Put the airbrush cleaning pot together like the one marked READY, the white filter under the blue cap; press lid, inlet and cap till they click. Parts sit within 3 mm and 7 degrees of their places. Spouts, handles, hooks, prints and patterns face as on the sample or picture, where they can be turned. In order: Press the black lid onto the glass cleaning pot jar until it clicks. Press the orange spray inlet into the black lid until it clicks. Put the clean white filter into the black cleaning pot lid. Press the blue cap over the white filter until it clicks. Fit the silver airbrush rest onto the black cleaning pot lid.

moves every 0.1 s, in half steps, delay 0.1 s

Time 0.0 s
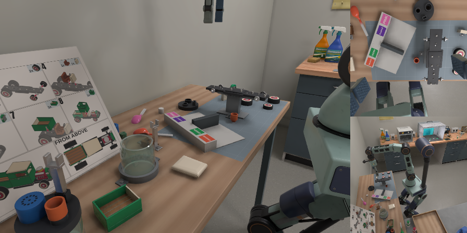C524 R529505440500600500535500594138e587432376

hold
R496504505495490503500
R490508515488474508500
R486514527482456513500
R481520533476440517500
R478522536474434520500
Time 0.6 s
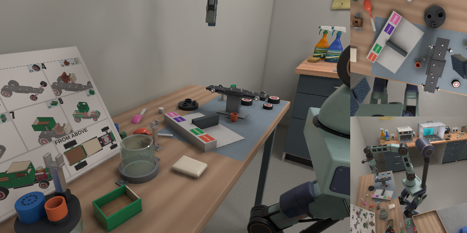C524 R526508445494599486505514599138e581435384

R477522538472432521500
R477522538472432521500
R478522536472432521500
R483520530476444517500
R490514522482460513500
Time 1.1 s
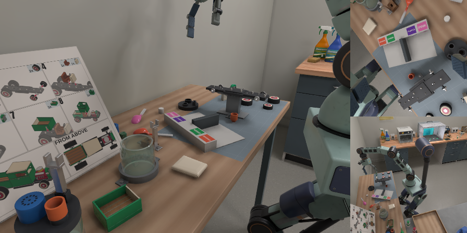C524 R520513455494590457445533577138e567448409

R494508511491478508500
R497502503497490503500
hold
hold
R499504502500504500469
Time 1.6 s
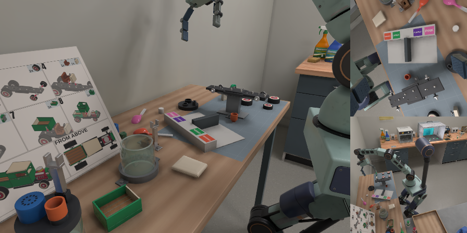C524 R520514456495588452436534569138e565451413

R494526511505516497500
R490552522512532492500
R483578530517548485500
R481592536519558482500
R479602539522562482500
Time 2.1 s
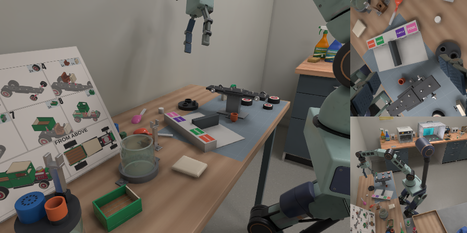C524 R516530462490593464466531589107e564451411

R481600539522562482500
R484604533524564480500
R485606529525564482500
R488604521524562483500
R495598516521558484500
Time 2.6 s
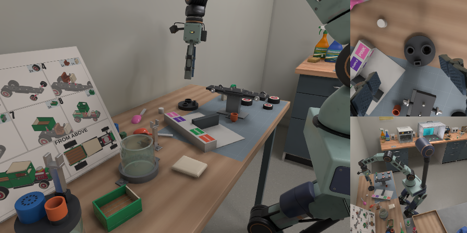C524 R512558471493599489526512596107e555453407

R498580509518546487500
R499554502513532490500
R500526500507516495500
hold
hold
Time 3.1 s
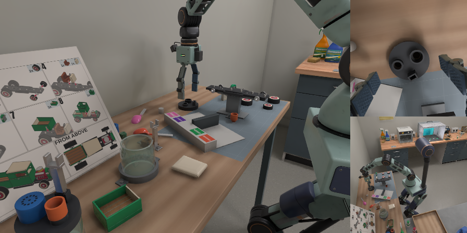C524 R512571472500600500550500587107e548457405

hold
R500518500
R500534500
R500544500
R500542500
R500534500e485514503
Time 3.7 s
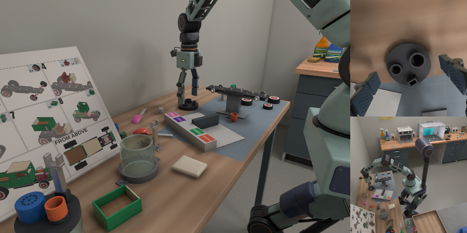C524 R512578472500600500550500587107e546460408

R500522500e487510500
R500512500e496504499
hold
hold
R500498500500500500460
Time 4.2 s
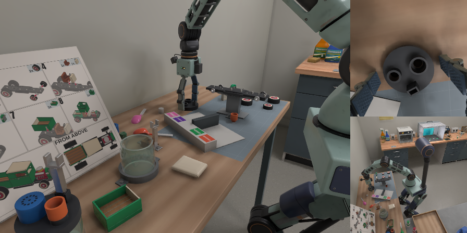C524 R512582472500600500550500587107e544462408

R500498500500500500460
R500500500500500500460
R500500500500500500460
R500500500500500500460
R500500500501500498490
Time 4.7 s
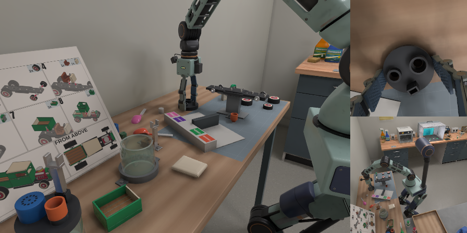C524 R512582472500600500550500587084e544461408

R500500500500500500490
R500500500500500500490
hold
hold
hold
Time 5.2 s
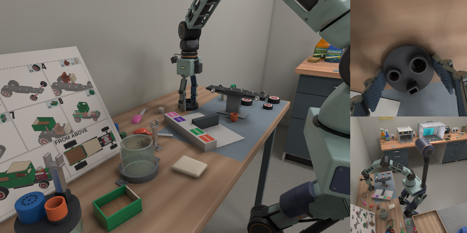C524 R512582472500600500550500587083e544461408

hold
R500474500500492500500
R500446500500480500500
R498418499500462500500
R498404496500446500500
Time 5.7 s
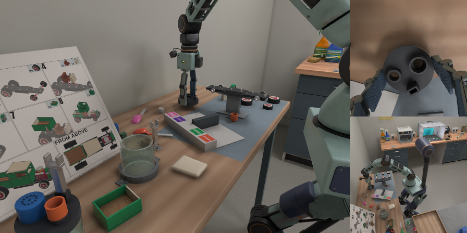C524 R512572472500600500536500593083e548457405

R495402483500436500500
R492412465500430500500
R484432443500426500500
R478454423498428499500
R472476408500432497500
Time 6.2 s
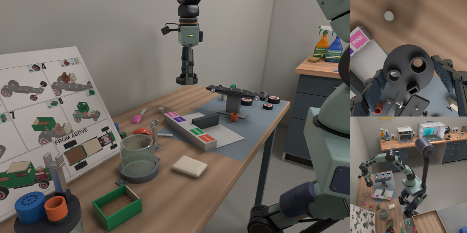C524 R509551460499600500472500596083e559446397

R470492401501438498500
R469500398500440500500
R471500399497440500500
R470500401497440500500
R468500400498440499500
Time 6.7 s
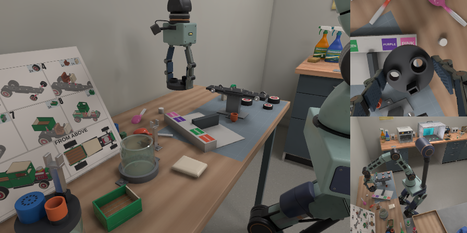C524 R500550434500600500424499565083e563440387

R469500398498440499500
R471498399500442500500
R469498398499440502500
R469500398500440500500
R470500401500440500500
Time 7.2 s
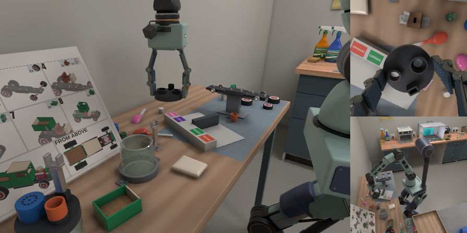C524 R492550406500600501401500513083e565438380

R469500398497440500500
R471500399497442500500
R470500401500442500500
R468498400500440500500
R471498405500444500500
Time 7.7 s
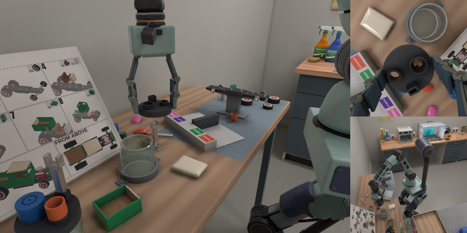C524 R484550379500600501409500458083e561439375

R479500427497456500500
R485500449497470500500e487504487
R493500474497486500500
R498500493500496500500
hold
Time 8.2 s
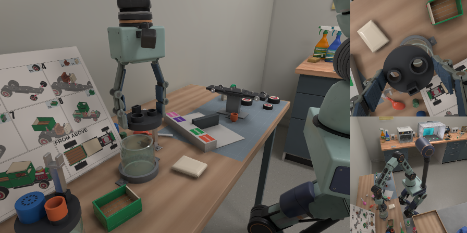C524 R480550367500600500422500438083e558440373

hold
R487520494
R476542491500502500500
R476552491
R487548494
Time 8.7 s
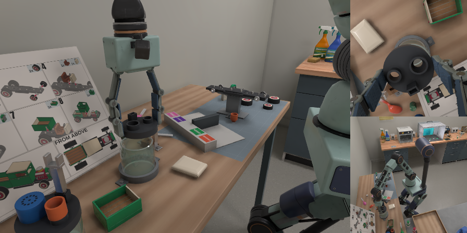C524 R477557366501600500421501438083e552444373

R495538496
R500532500
R502526501
R500526500
R500530500
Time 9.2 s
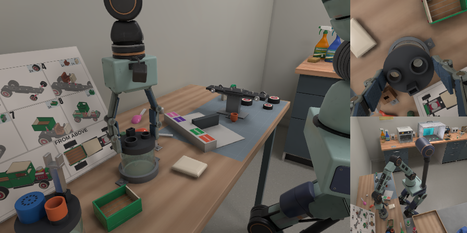C524 R476564366500600500421500438084e548446374

R503536500
hold
hold
hold
R502510501
R502500501
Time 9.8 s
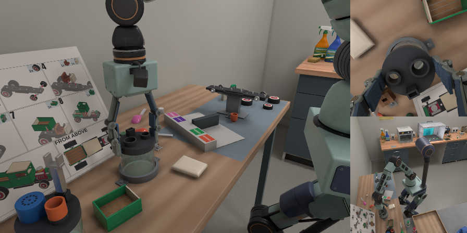C524 R476566365499600500422499438083e548446374

R503498500
hold
R500498500
hold
R500498500500500500512
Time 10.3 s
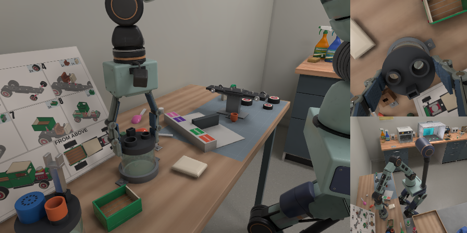C524 R476566365500600500421500438083e548447374

R500500500
hold
R500502500
hold
hold
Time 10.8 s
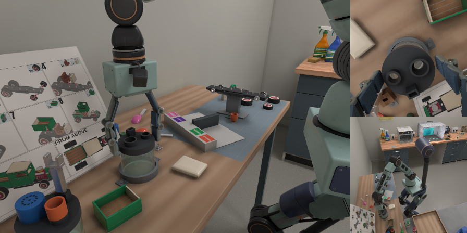C524 R476566365500600500421500438095e548446374

R500476500
R503448503500504500500
R519430518500516500500
R541434538500528500460
R560456556500528500460
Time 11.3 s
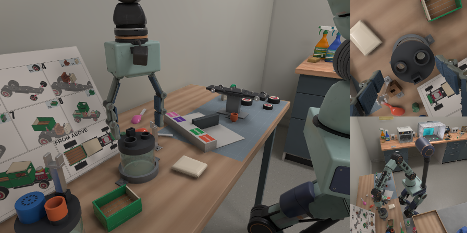C524 R480553370499600500415499447092e557441373

R572480566498524499460
R574494570500522497461
R575498573501524498500
R574500570501524498500
R576500572501524498500
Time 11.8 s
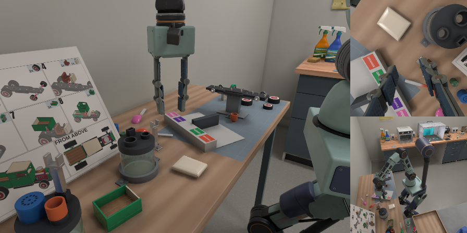C524 R500551388499600500405499468043e574435374

R577500573500524500500
R576500572498524499500
R576500574500524497500
R576500574501524498500
R576500572501522498500
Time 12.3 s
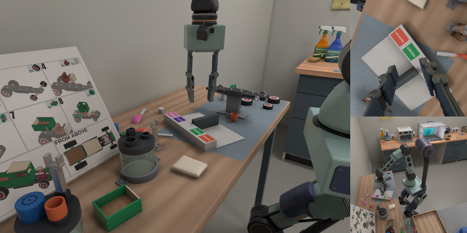C524 R521551408499600499400499490043e586432373

R576500572501524498500
R579502574501524498500
R579502574501524498500
R574514570501526498500
R570532567501530498500
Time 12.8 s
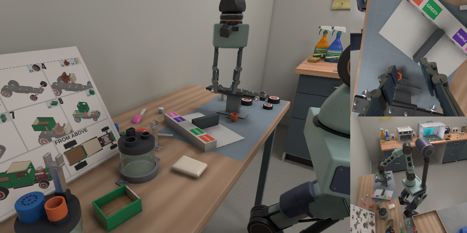C524 R542552427499600499401499513043e590432374

R554556551501530498500
R537574537501528498500
R518570519501522498500
R507552508501514498500
R503524500
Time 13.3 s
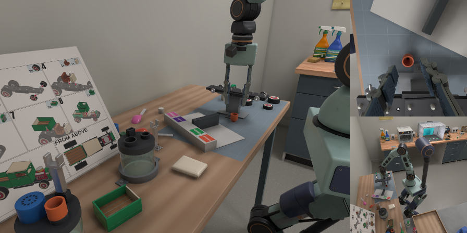C524 R551568435500600499406500535043e582434384

R501506498503502500500
R500500500
hold
R500504500
R500524500
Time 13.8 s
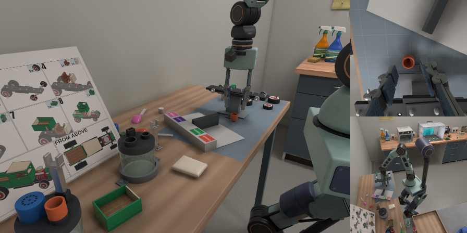C524 R551569435500600500407500536043e582434384

R500544500
R500546500
R501534498
R500518497
R498506499500500500500
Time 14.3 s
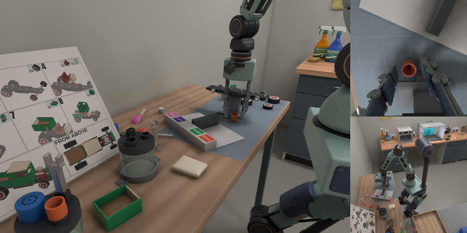C524 R551578435500600500407500536043e576437390

R500500500
R499500502500500500460
R500500500500500500460
R500500500500500500460
R500500500500500500464
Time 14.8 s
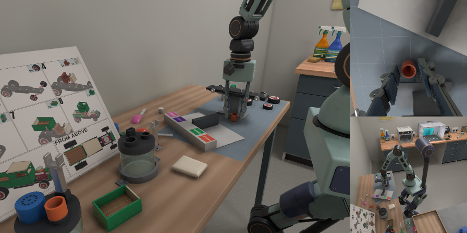C524 R551578435500600500407500536025e576437391

hold
hold
hold
hold
hold
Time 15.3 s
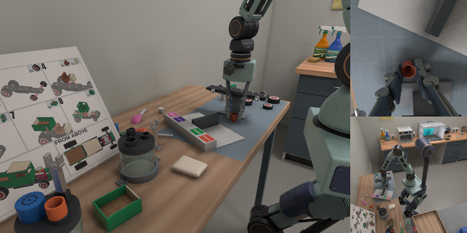C524 R551578435500600500407500536024e576437391

hold
R500470500500504500500
R500438500500508500500
R500412497500514500500
R495400493498520499500
R478398480498524499500
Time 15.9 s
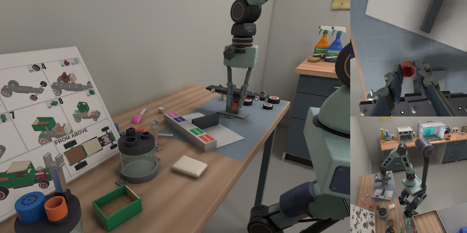C524 R550561435500600500411500545024e586433380

R459410462498526499500
R441438442500526500500
R427468428499526502500
R421488423497524500500
R418498423497522500500
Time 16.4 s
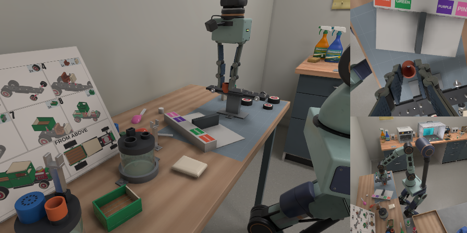C524 R535547419500600501424500565024e592432371

R418502421497520500500
R418502421499520502500
R419500422499520502500
R419500422499520502500
R419500422499522502500
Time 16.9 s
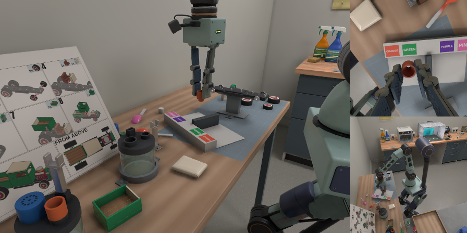C524 R513547399501600501438500578024e583433372

R419500422499522502500
R421500423499520502500
R421500423499520502500
R421500423499522502500
R424500428499520502500
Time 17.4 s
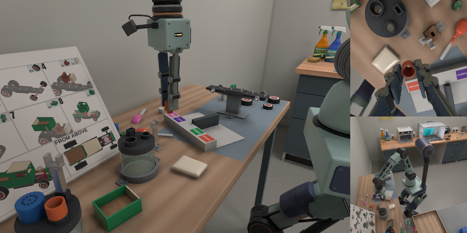C524 R491547378501600500455500589024e568436372

R440500444499516502500
R457500460499512502500
R481500479
R493500492
hold
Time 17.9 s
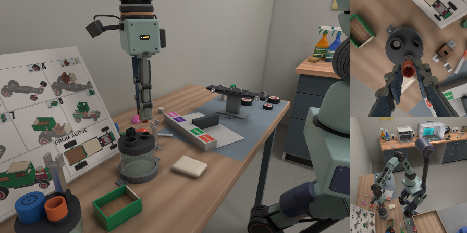C524 R481547368500600500463500593024e560439371

hold
R500516503
R497530503
R499536502
R500532500
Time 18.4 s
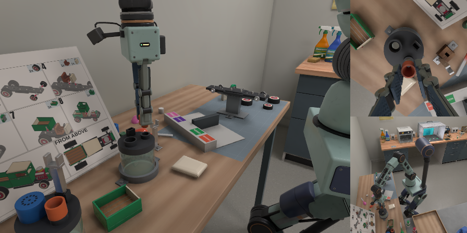C524 R481552369500600500463500593024e558441371

R502528501
R499524502
R500522500
R500524500
R500528500
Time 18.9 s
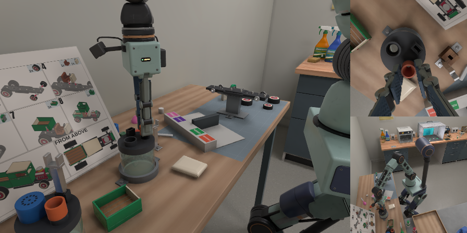C524 R481557369499600500463500593024e555442371

R500534500
R500530500
hold
R502520501
hold
R502516501
R502506501
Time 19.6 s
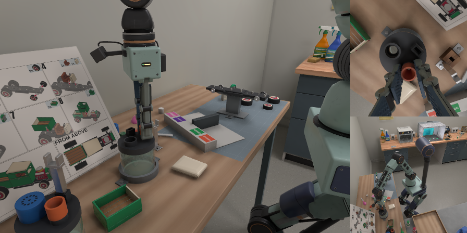C524 R481559369499600500463500593023e554442372

R500498500
R500496500
hold
hold
R500498500500500500510
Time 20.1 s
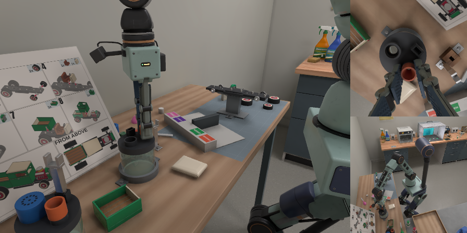C524 R481559369500600500463500593023e555442372

hold
hold
hold
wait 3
R500474500
R501448508500500500506
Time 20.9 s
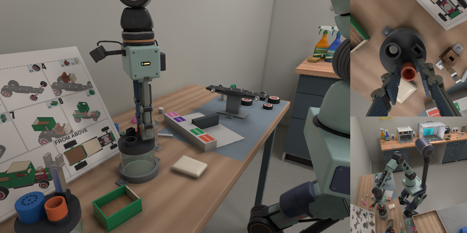C524 R481558369500600500463500593033e556442371

R504452547
R502472589500502500500
R504492609
R506498610
R505502612
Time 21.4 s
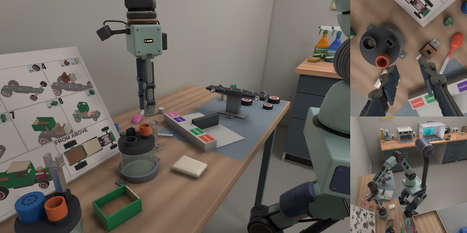C524 R482549387500600500463500593039e559440377

R505504615500502500500
R505502615
R506500610503502500500
R504502609
R505502612
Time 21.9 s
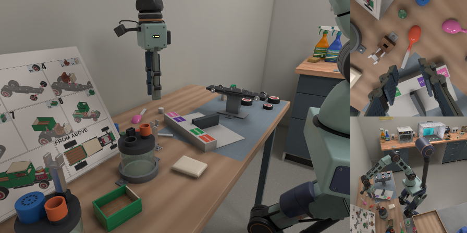C524 R483550417500600500465500593039e556444388

R506502613500502500500
R504504609
R504520606502502501500
R505538599
R504566575502502501500
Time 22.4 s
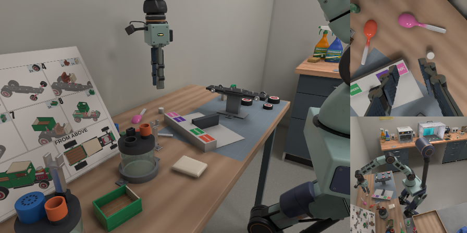C524 R484553447500600499466501594039e551453402

R501586550
R500580523
R499556507503502500500
R500528500
R498508499
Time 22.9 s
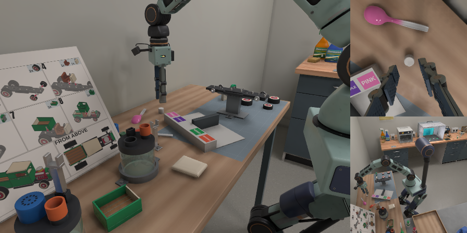C524 R485571456500600500467500595039e546460408

hold
hold
R500522500
R499544502
R499548502
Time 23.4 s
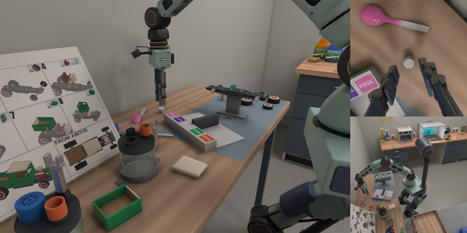C524 R485574456500600500467500595039e544462409

R500534500
R500516500
hold
hold
R500498500500500500472
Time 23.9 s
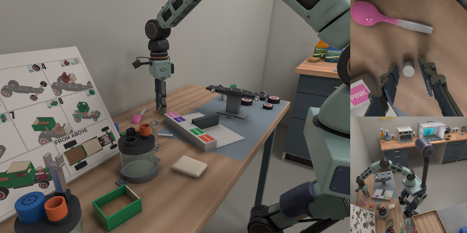C524 R484580456500600500467500595039e543464410

hold
R500500500
hold
hold
hold
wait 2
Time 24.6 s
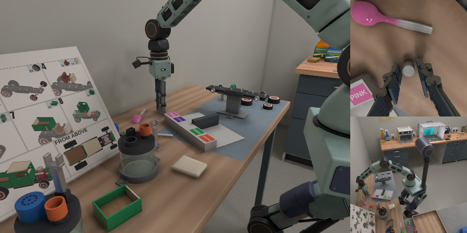C524 R484580456500600500467500595017e543464410

hold
hold
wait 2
R500472500500498500500
R500440500500494500500
R500408497499490502500
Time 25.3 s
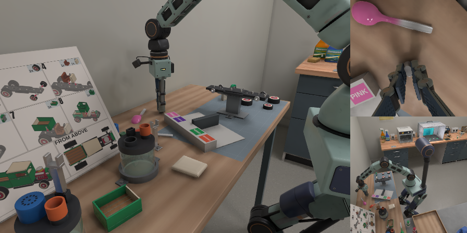C524 R484576456500600500466500594012e545461409

R500396490500488500500
R498398470500484500500
R494408447500482500500
R492438421498484499500
R487464402498484499500
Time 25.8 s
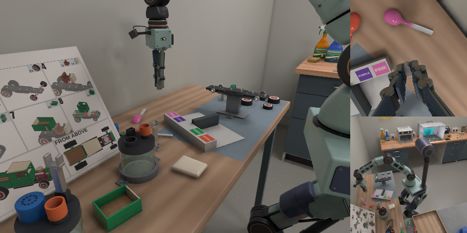C524 R484550448499600501454499589012e553450400

R487484389498486499500
R488492387500486500500
R488494387500486500500
R486494386498486499500
R487494389498488499500
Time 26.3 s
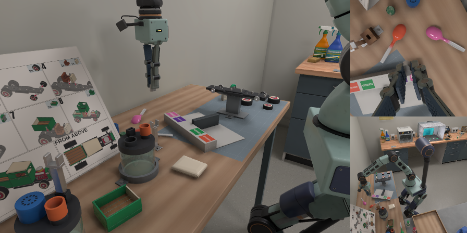C524 R480546418499600501442499582012e557444387

R487496389498488499500
R486494386498486499500
R488494387498486499500
R486494386499486502500
R488494387500486500500
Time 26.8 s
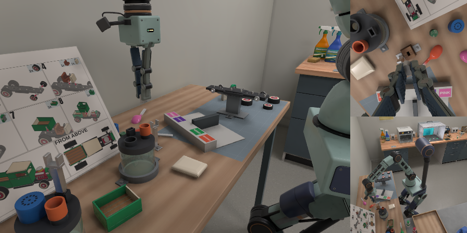C524 R477545388500600500432500574012e557441378

R488498387498488499500
R487504395498490499500
R491512418499488502500
R495518449499488502500
R498514477
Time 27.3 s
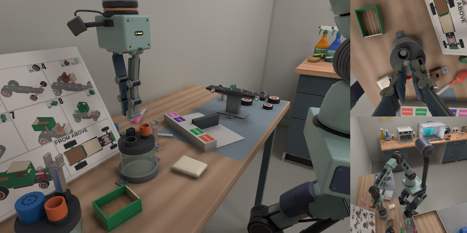C524 R474546362500600501424499565012e554443372

hold
hold
hold
R499514502512500489500
R497526500525500479500
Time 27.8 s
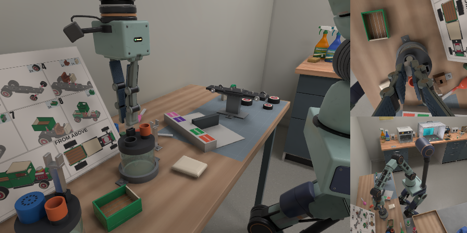C524 R474547361500600501424500564012e551444371

R495534496530500475500
R498530499528500479500
R498524499516500487500
R497520500
R494510495499500502500
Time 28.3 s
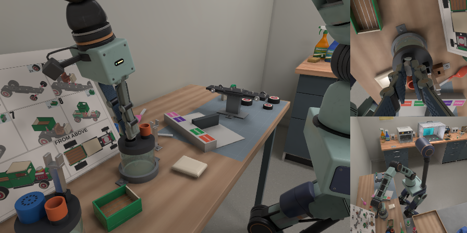C524 R473555360518596521423500564012e538453365

R490504487495500506500
R493502489483500515500
R502502501471492523500
R507502511468458520500
R509502508476420514500
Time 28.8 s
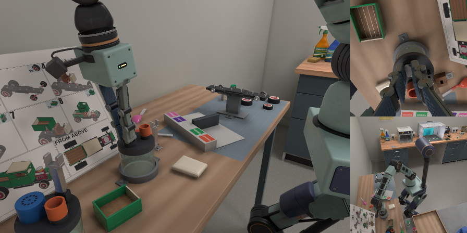C524 R472556359506600507420500560012e546447371

R507502508487400507500e523488532
R505500509496404502500
R502502504498440499500
hold
hold
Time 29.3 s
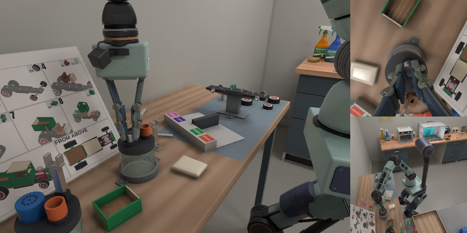C524 R473557361500600499400500493012e549446377

hold
R502500501502500501517
hold
hold
hold
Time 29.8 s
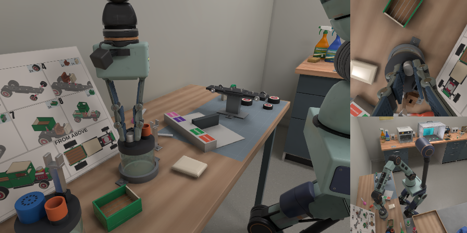C524 R474557361499600500400499493029e550446377

hold
hold
R499492502
R499480502
R500474500
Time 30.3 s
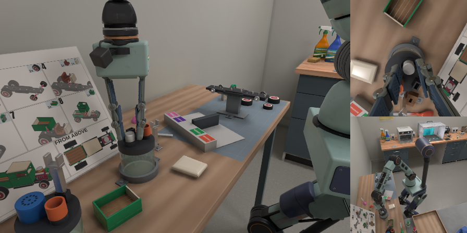C524 R473555361499600500400499493029e550445377

R500478500
R500488500
R500496500
hold
hold
R500500500498500499479
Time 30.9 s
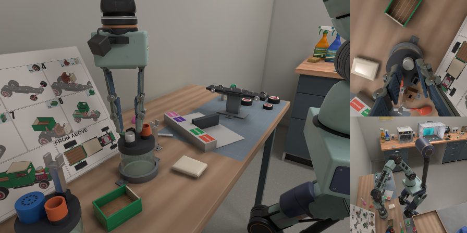C524 R473552361499600500400499493029e551444376

R500502500
hold
hold
hold
hold
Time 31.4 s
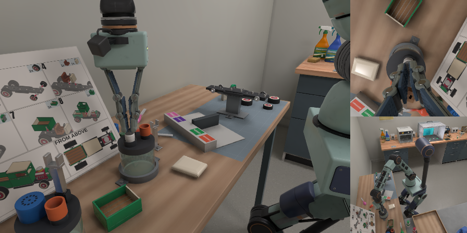C524 R473552361500600499400500493006e551445377

R500506500
R500518500
R500526500
R500520500
R500512500
hold
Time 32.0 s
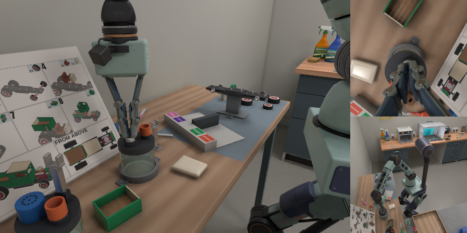C524 R473556361500600499400500493005e549446377

R500492500501500498530
R500476500
R500466500
R500464500
R500472500
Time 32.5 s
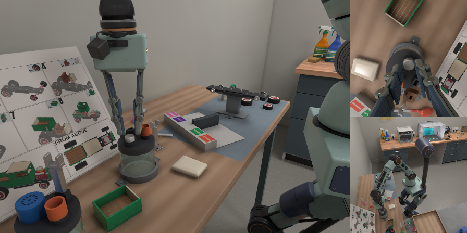C524 R473551361500600500400500493036e551444376

hold
hold
hold
R510490523497500500519
R521482548496502502500
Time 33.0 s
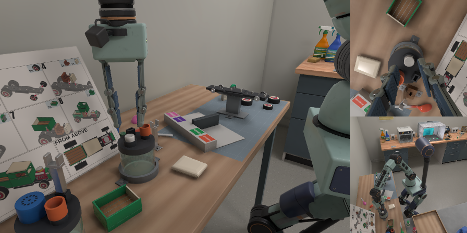C524 R474548362501600500400501493036e553443377

R532486575496502502500
R538498593496502499500
R541504605496502499500
R537506607496502499500
R519506608494502501500
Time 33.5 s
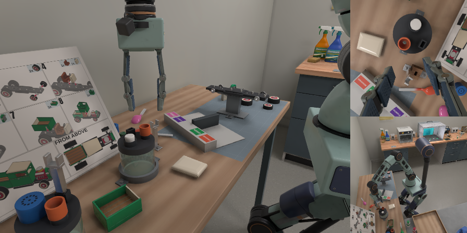C524 R483547384500600495400499495055e563440384

R491508606493504499500
R457510591494504498500
R428510573496502499500
R408510554496502499500
R397510538496502499500
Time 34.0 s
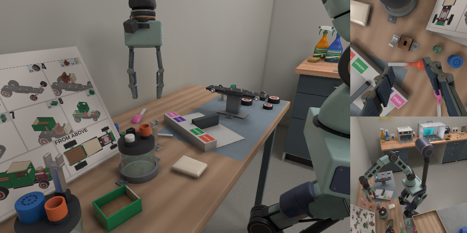C524 R474549409500599489400500498055e550451397

R396522530496502502500
R402538526496504502500
R425562519496504502500
R446582510496502502500
R471576505497502503500
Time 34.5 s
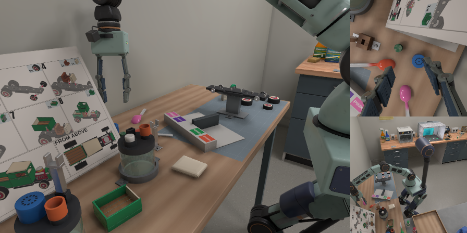C524 R450559416501599484400501500055e530474404

R489556501499502502500
R498528499
R498508499
hold
R500500500
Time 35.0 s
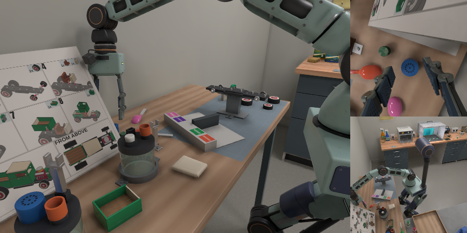C524 R447569416500598483400500501055e528478405

R500504500
R501524506499500502500
R501544508
R501548506
R499536502
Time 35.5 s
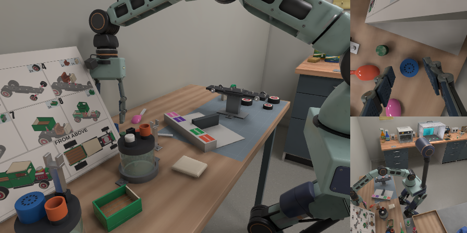C524 R447576418500598482400500501055e527481407

R500518500
hold
R500500500
R500500500500500500460
R500500500500500500460
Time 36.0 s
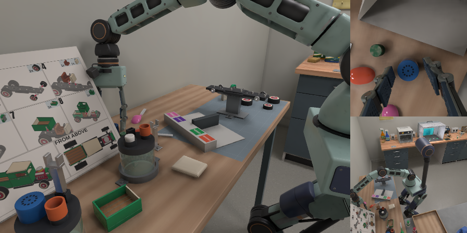C524 R447579418499598482400500501053e527482407

R500500500500500500460
R500500500500500500460
R500500500500500500490
R500500500500500500490
R500500500500500500490
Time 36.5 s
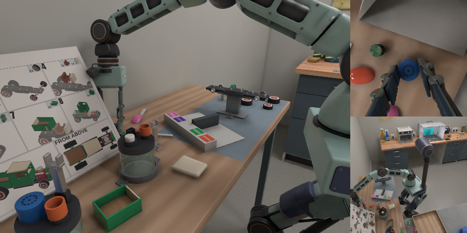C524 R447579418499598482400500501035e527482407

hold
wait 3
R500472500500502500500
R500440500
R503410500500504500500
R508398496500504500500
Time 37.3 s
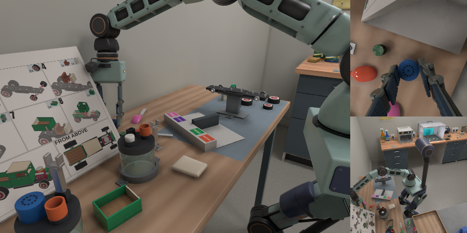C524 R447571418499598482400499502035e529477406

R524398486500506500500
R544408474500508500500
R568436460498506499500
R584460450498506499500
R587478439500506497500
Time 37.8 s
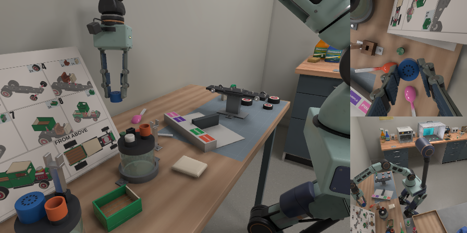C524 R459549411497598483400499508035e545456400

R583486429500506497500
R565492416500506497500
R548492405498506499500
R523492395498506499500
R501492390498506499500
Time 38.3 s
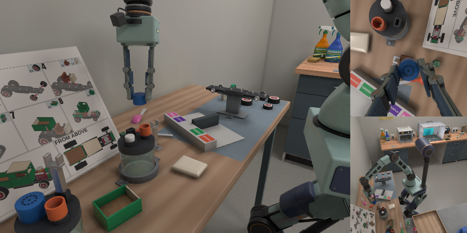C524 R477545389496599483401499514035e559443388

R490494389
R486496396498504499500
R489502419498504499500
R490508446500504500500
R493506474
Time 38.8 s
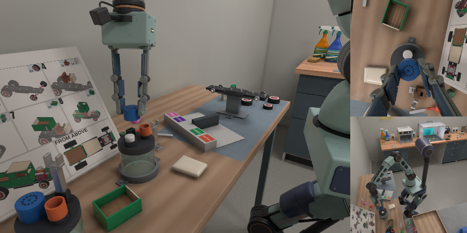C524 R474545363497599483402500519035e556442380

R498502493
hold
hold
R500522500
R500542500500502500500
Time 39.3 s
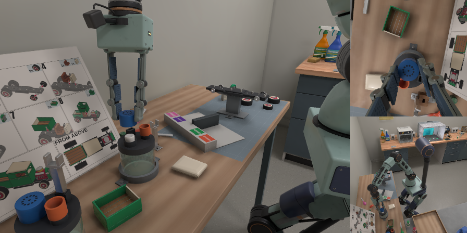C524 R473545361496599483402499519035e556443380

R500546500
R500536500
R500532500
R498530499
R500526500
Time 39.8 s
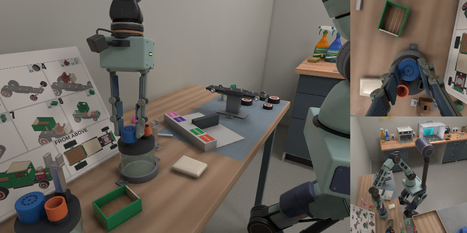C524 R473556361496599483402500520035e551445382

R500522500
R502526501
R502532501
R502530501
hold
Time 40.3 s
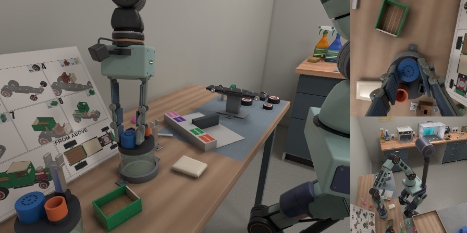C524 R473559361495598483402499520035e550446382

hold
hold
R500510500
R500504500501500498510
R500502500500500500508
hold
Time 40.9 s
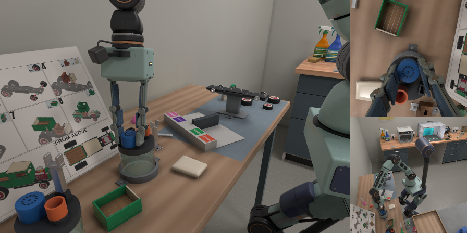C524 R473560361496598483402500520040e550446382

hold
R500498500
R500482500
R501468498501500498500
R501464498511500496500
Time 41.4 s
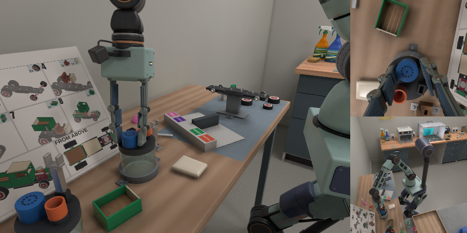C524 R473557361496598483402499520043e552445381

R500470497521500496500
R500482497524500496500
R500492500519500495500
R500498500
R500500500503500500500
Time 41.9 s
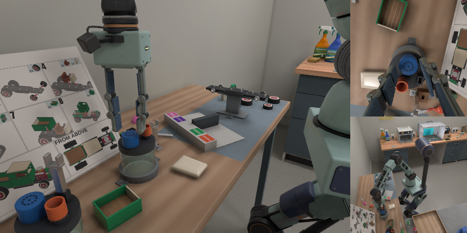C524 R473552361500600499402500520043e551444375

hold
hold
R501500498500500500473
R503500497500500500467
hold
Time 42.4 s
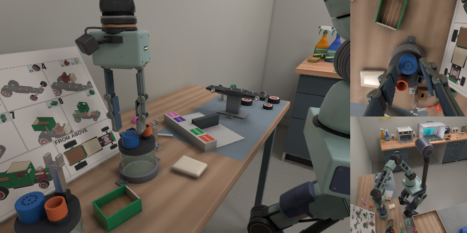C524 R473552361500600499402500520035e552444375

hold
hold
R500502500
R500510500
R502518501
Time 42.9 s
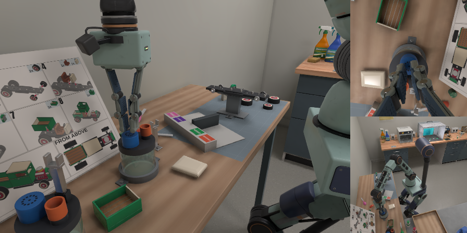C524 R474552360500600499402500520010e551444375

R500524500
R500526500
R500532500
R500540500
R500540500
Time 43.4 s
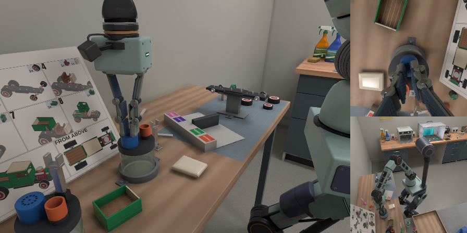C524 R474554360498600500402499520010e550445375

hold
hold
R502518501
R502500501
R502496501
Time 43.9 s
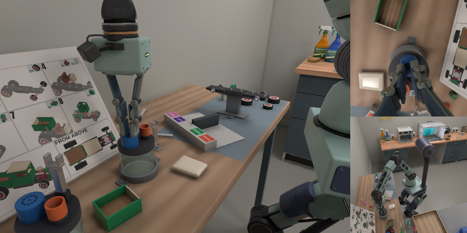C524 R474554361500600500402500520010e550445375

R501496498
hold
hold
R499484502500512500500
R500472503500526500500
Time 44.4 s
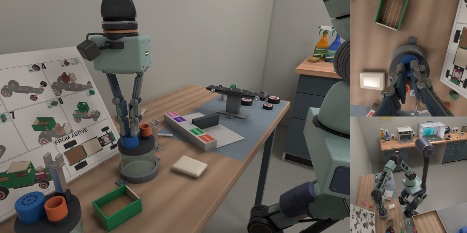C524 R474553361500600499403500523010e551444375

R504470508500546500500
R506476518500566500531
R509480528500574500500
R514486540500576497500
R518490551500576497500
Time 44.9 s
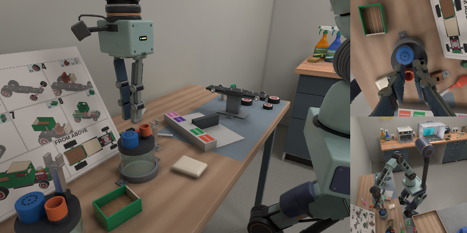C524 R476546366500600500431500572028e556442373

R522494562500578500500
R524498566500576500500
R524502566500576500500
R521508560500574500500
R518510553501576498500
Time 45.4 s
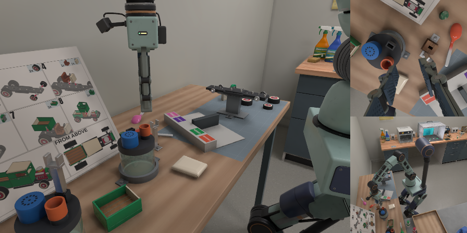C524 R482546383499600499496500600041e561439374

R516516541500576497500
R510522532500574500500
R508526525500574500500
R507528516500570500500
R502524507501554498500
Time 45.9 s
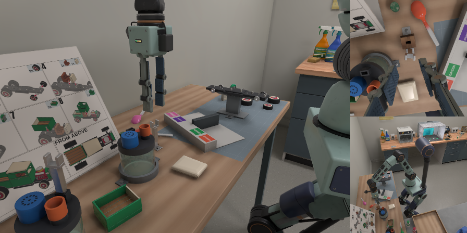C524 R485552391499600499560501580041e560440374

R502518504501538498500
R499510502500520500500
hold
hold
hold
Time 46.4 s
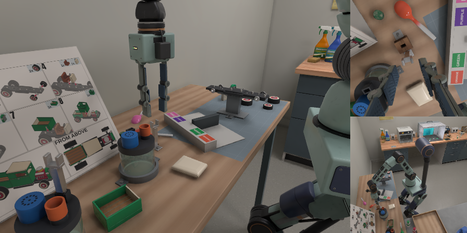C524 R485555392500600500574500567041e558440374

R497516500
R496532502
R496542502
R496542502
R498534499
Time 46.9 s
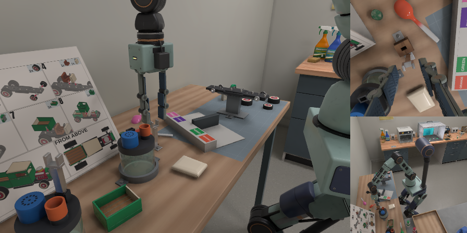C524 R484563392500600500574500567041e554443375

R500522500
R500510500
hold
hold
R500500500500498500460
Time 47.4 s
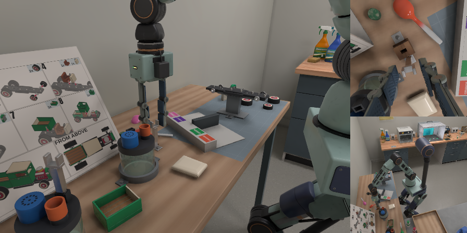C524 R484566392500600500574500567041e552444375

hold
R500500500
hold
hold
hold
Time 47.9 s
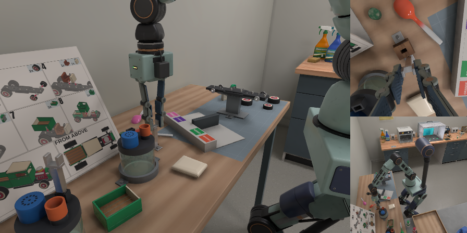C524 R484566392500600500573500568022e552444375

hold
hold
R500474500
R500446500
R500420500500496500500
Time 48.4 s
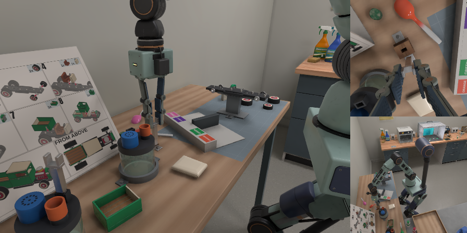C524 R484560392500600500573500568022e555442374

R500406500500494500500
R498398493500492500500
R493402484500490500500
R480418464501490498500
R468438444501488498500
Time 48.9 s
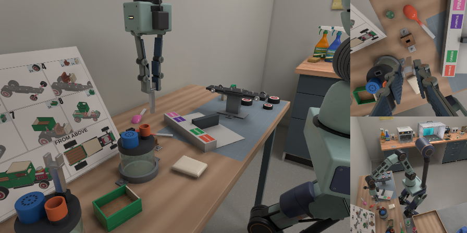C524 R482535388499600500568501573022e564438372

R458464425500490500500
R456494421498492499500
R463512437498492499500
R476516460499494502500
R489510481
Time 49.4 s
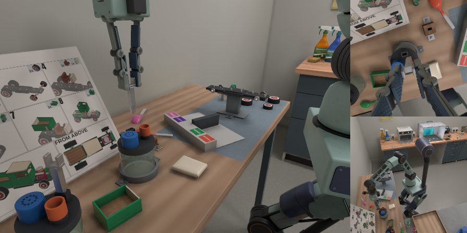C524 R472532371500600500562500579022e557441368

R497504495499498502500
hold
hold
R500520500500502500500
R499540502
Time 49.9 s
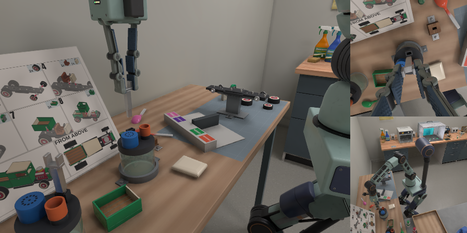C524 R472534371500600500562501579022e557441368

R496546502500502500500
R499536502
R500530500
R500528500
R500528500
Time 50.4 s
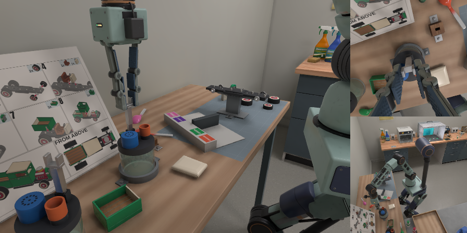C524 R472543371499600500562501578022e554442368

R500530500
R500524500
hold
hold
R500504500
R500498500
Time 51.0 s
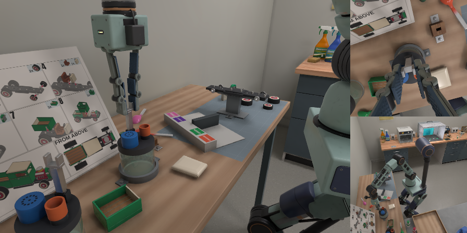C524 R472545371499600499562501578022e553443368

R500496500
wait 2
R500498500500500500511
hold
R500500500
hold
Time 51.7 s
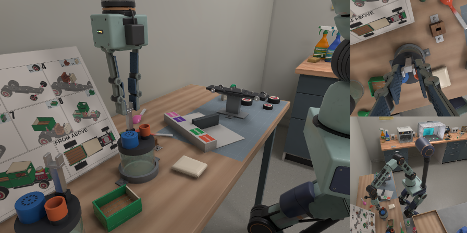C524 R472545371499600500562501578033e553443368

hold
hold
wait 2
R501474498500500500527
R504446498
R518424499
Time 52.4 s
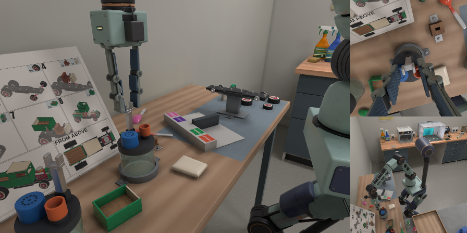C524 R472539371499600500562501578039e555442368

R534416499
R548412498
R554420497
R547440496
R532462498
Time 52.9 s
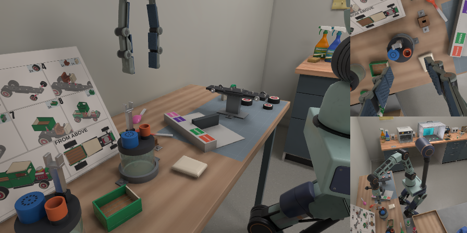C524 R484518370499600500562501578060e571435368

R516482500
hold
hold
hold
hold
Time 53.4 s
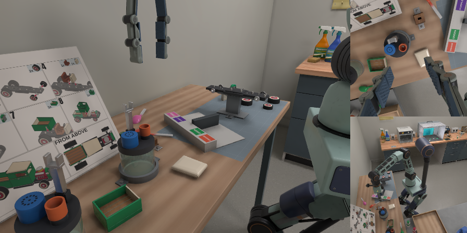C524 R485516370499600500562501578060e573435367

hold
hold
hold
hold
hold
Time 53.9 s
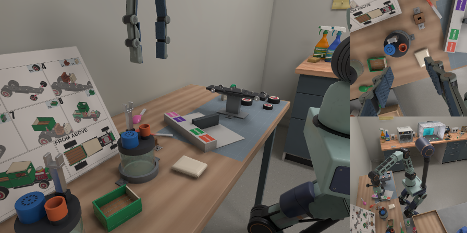C524 R485516370500600500562500578060e572435367

hold
hold
hold
hold
hold
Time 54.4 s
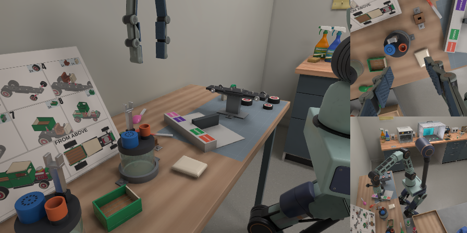C524 R485516370500600500562500578060e572435367

done
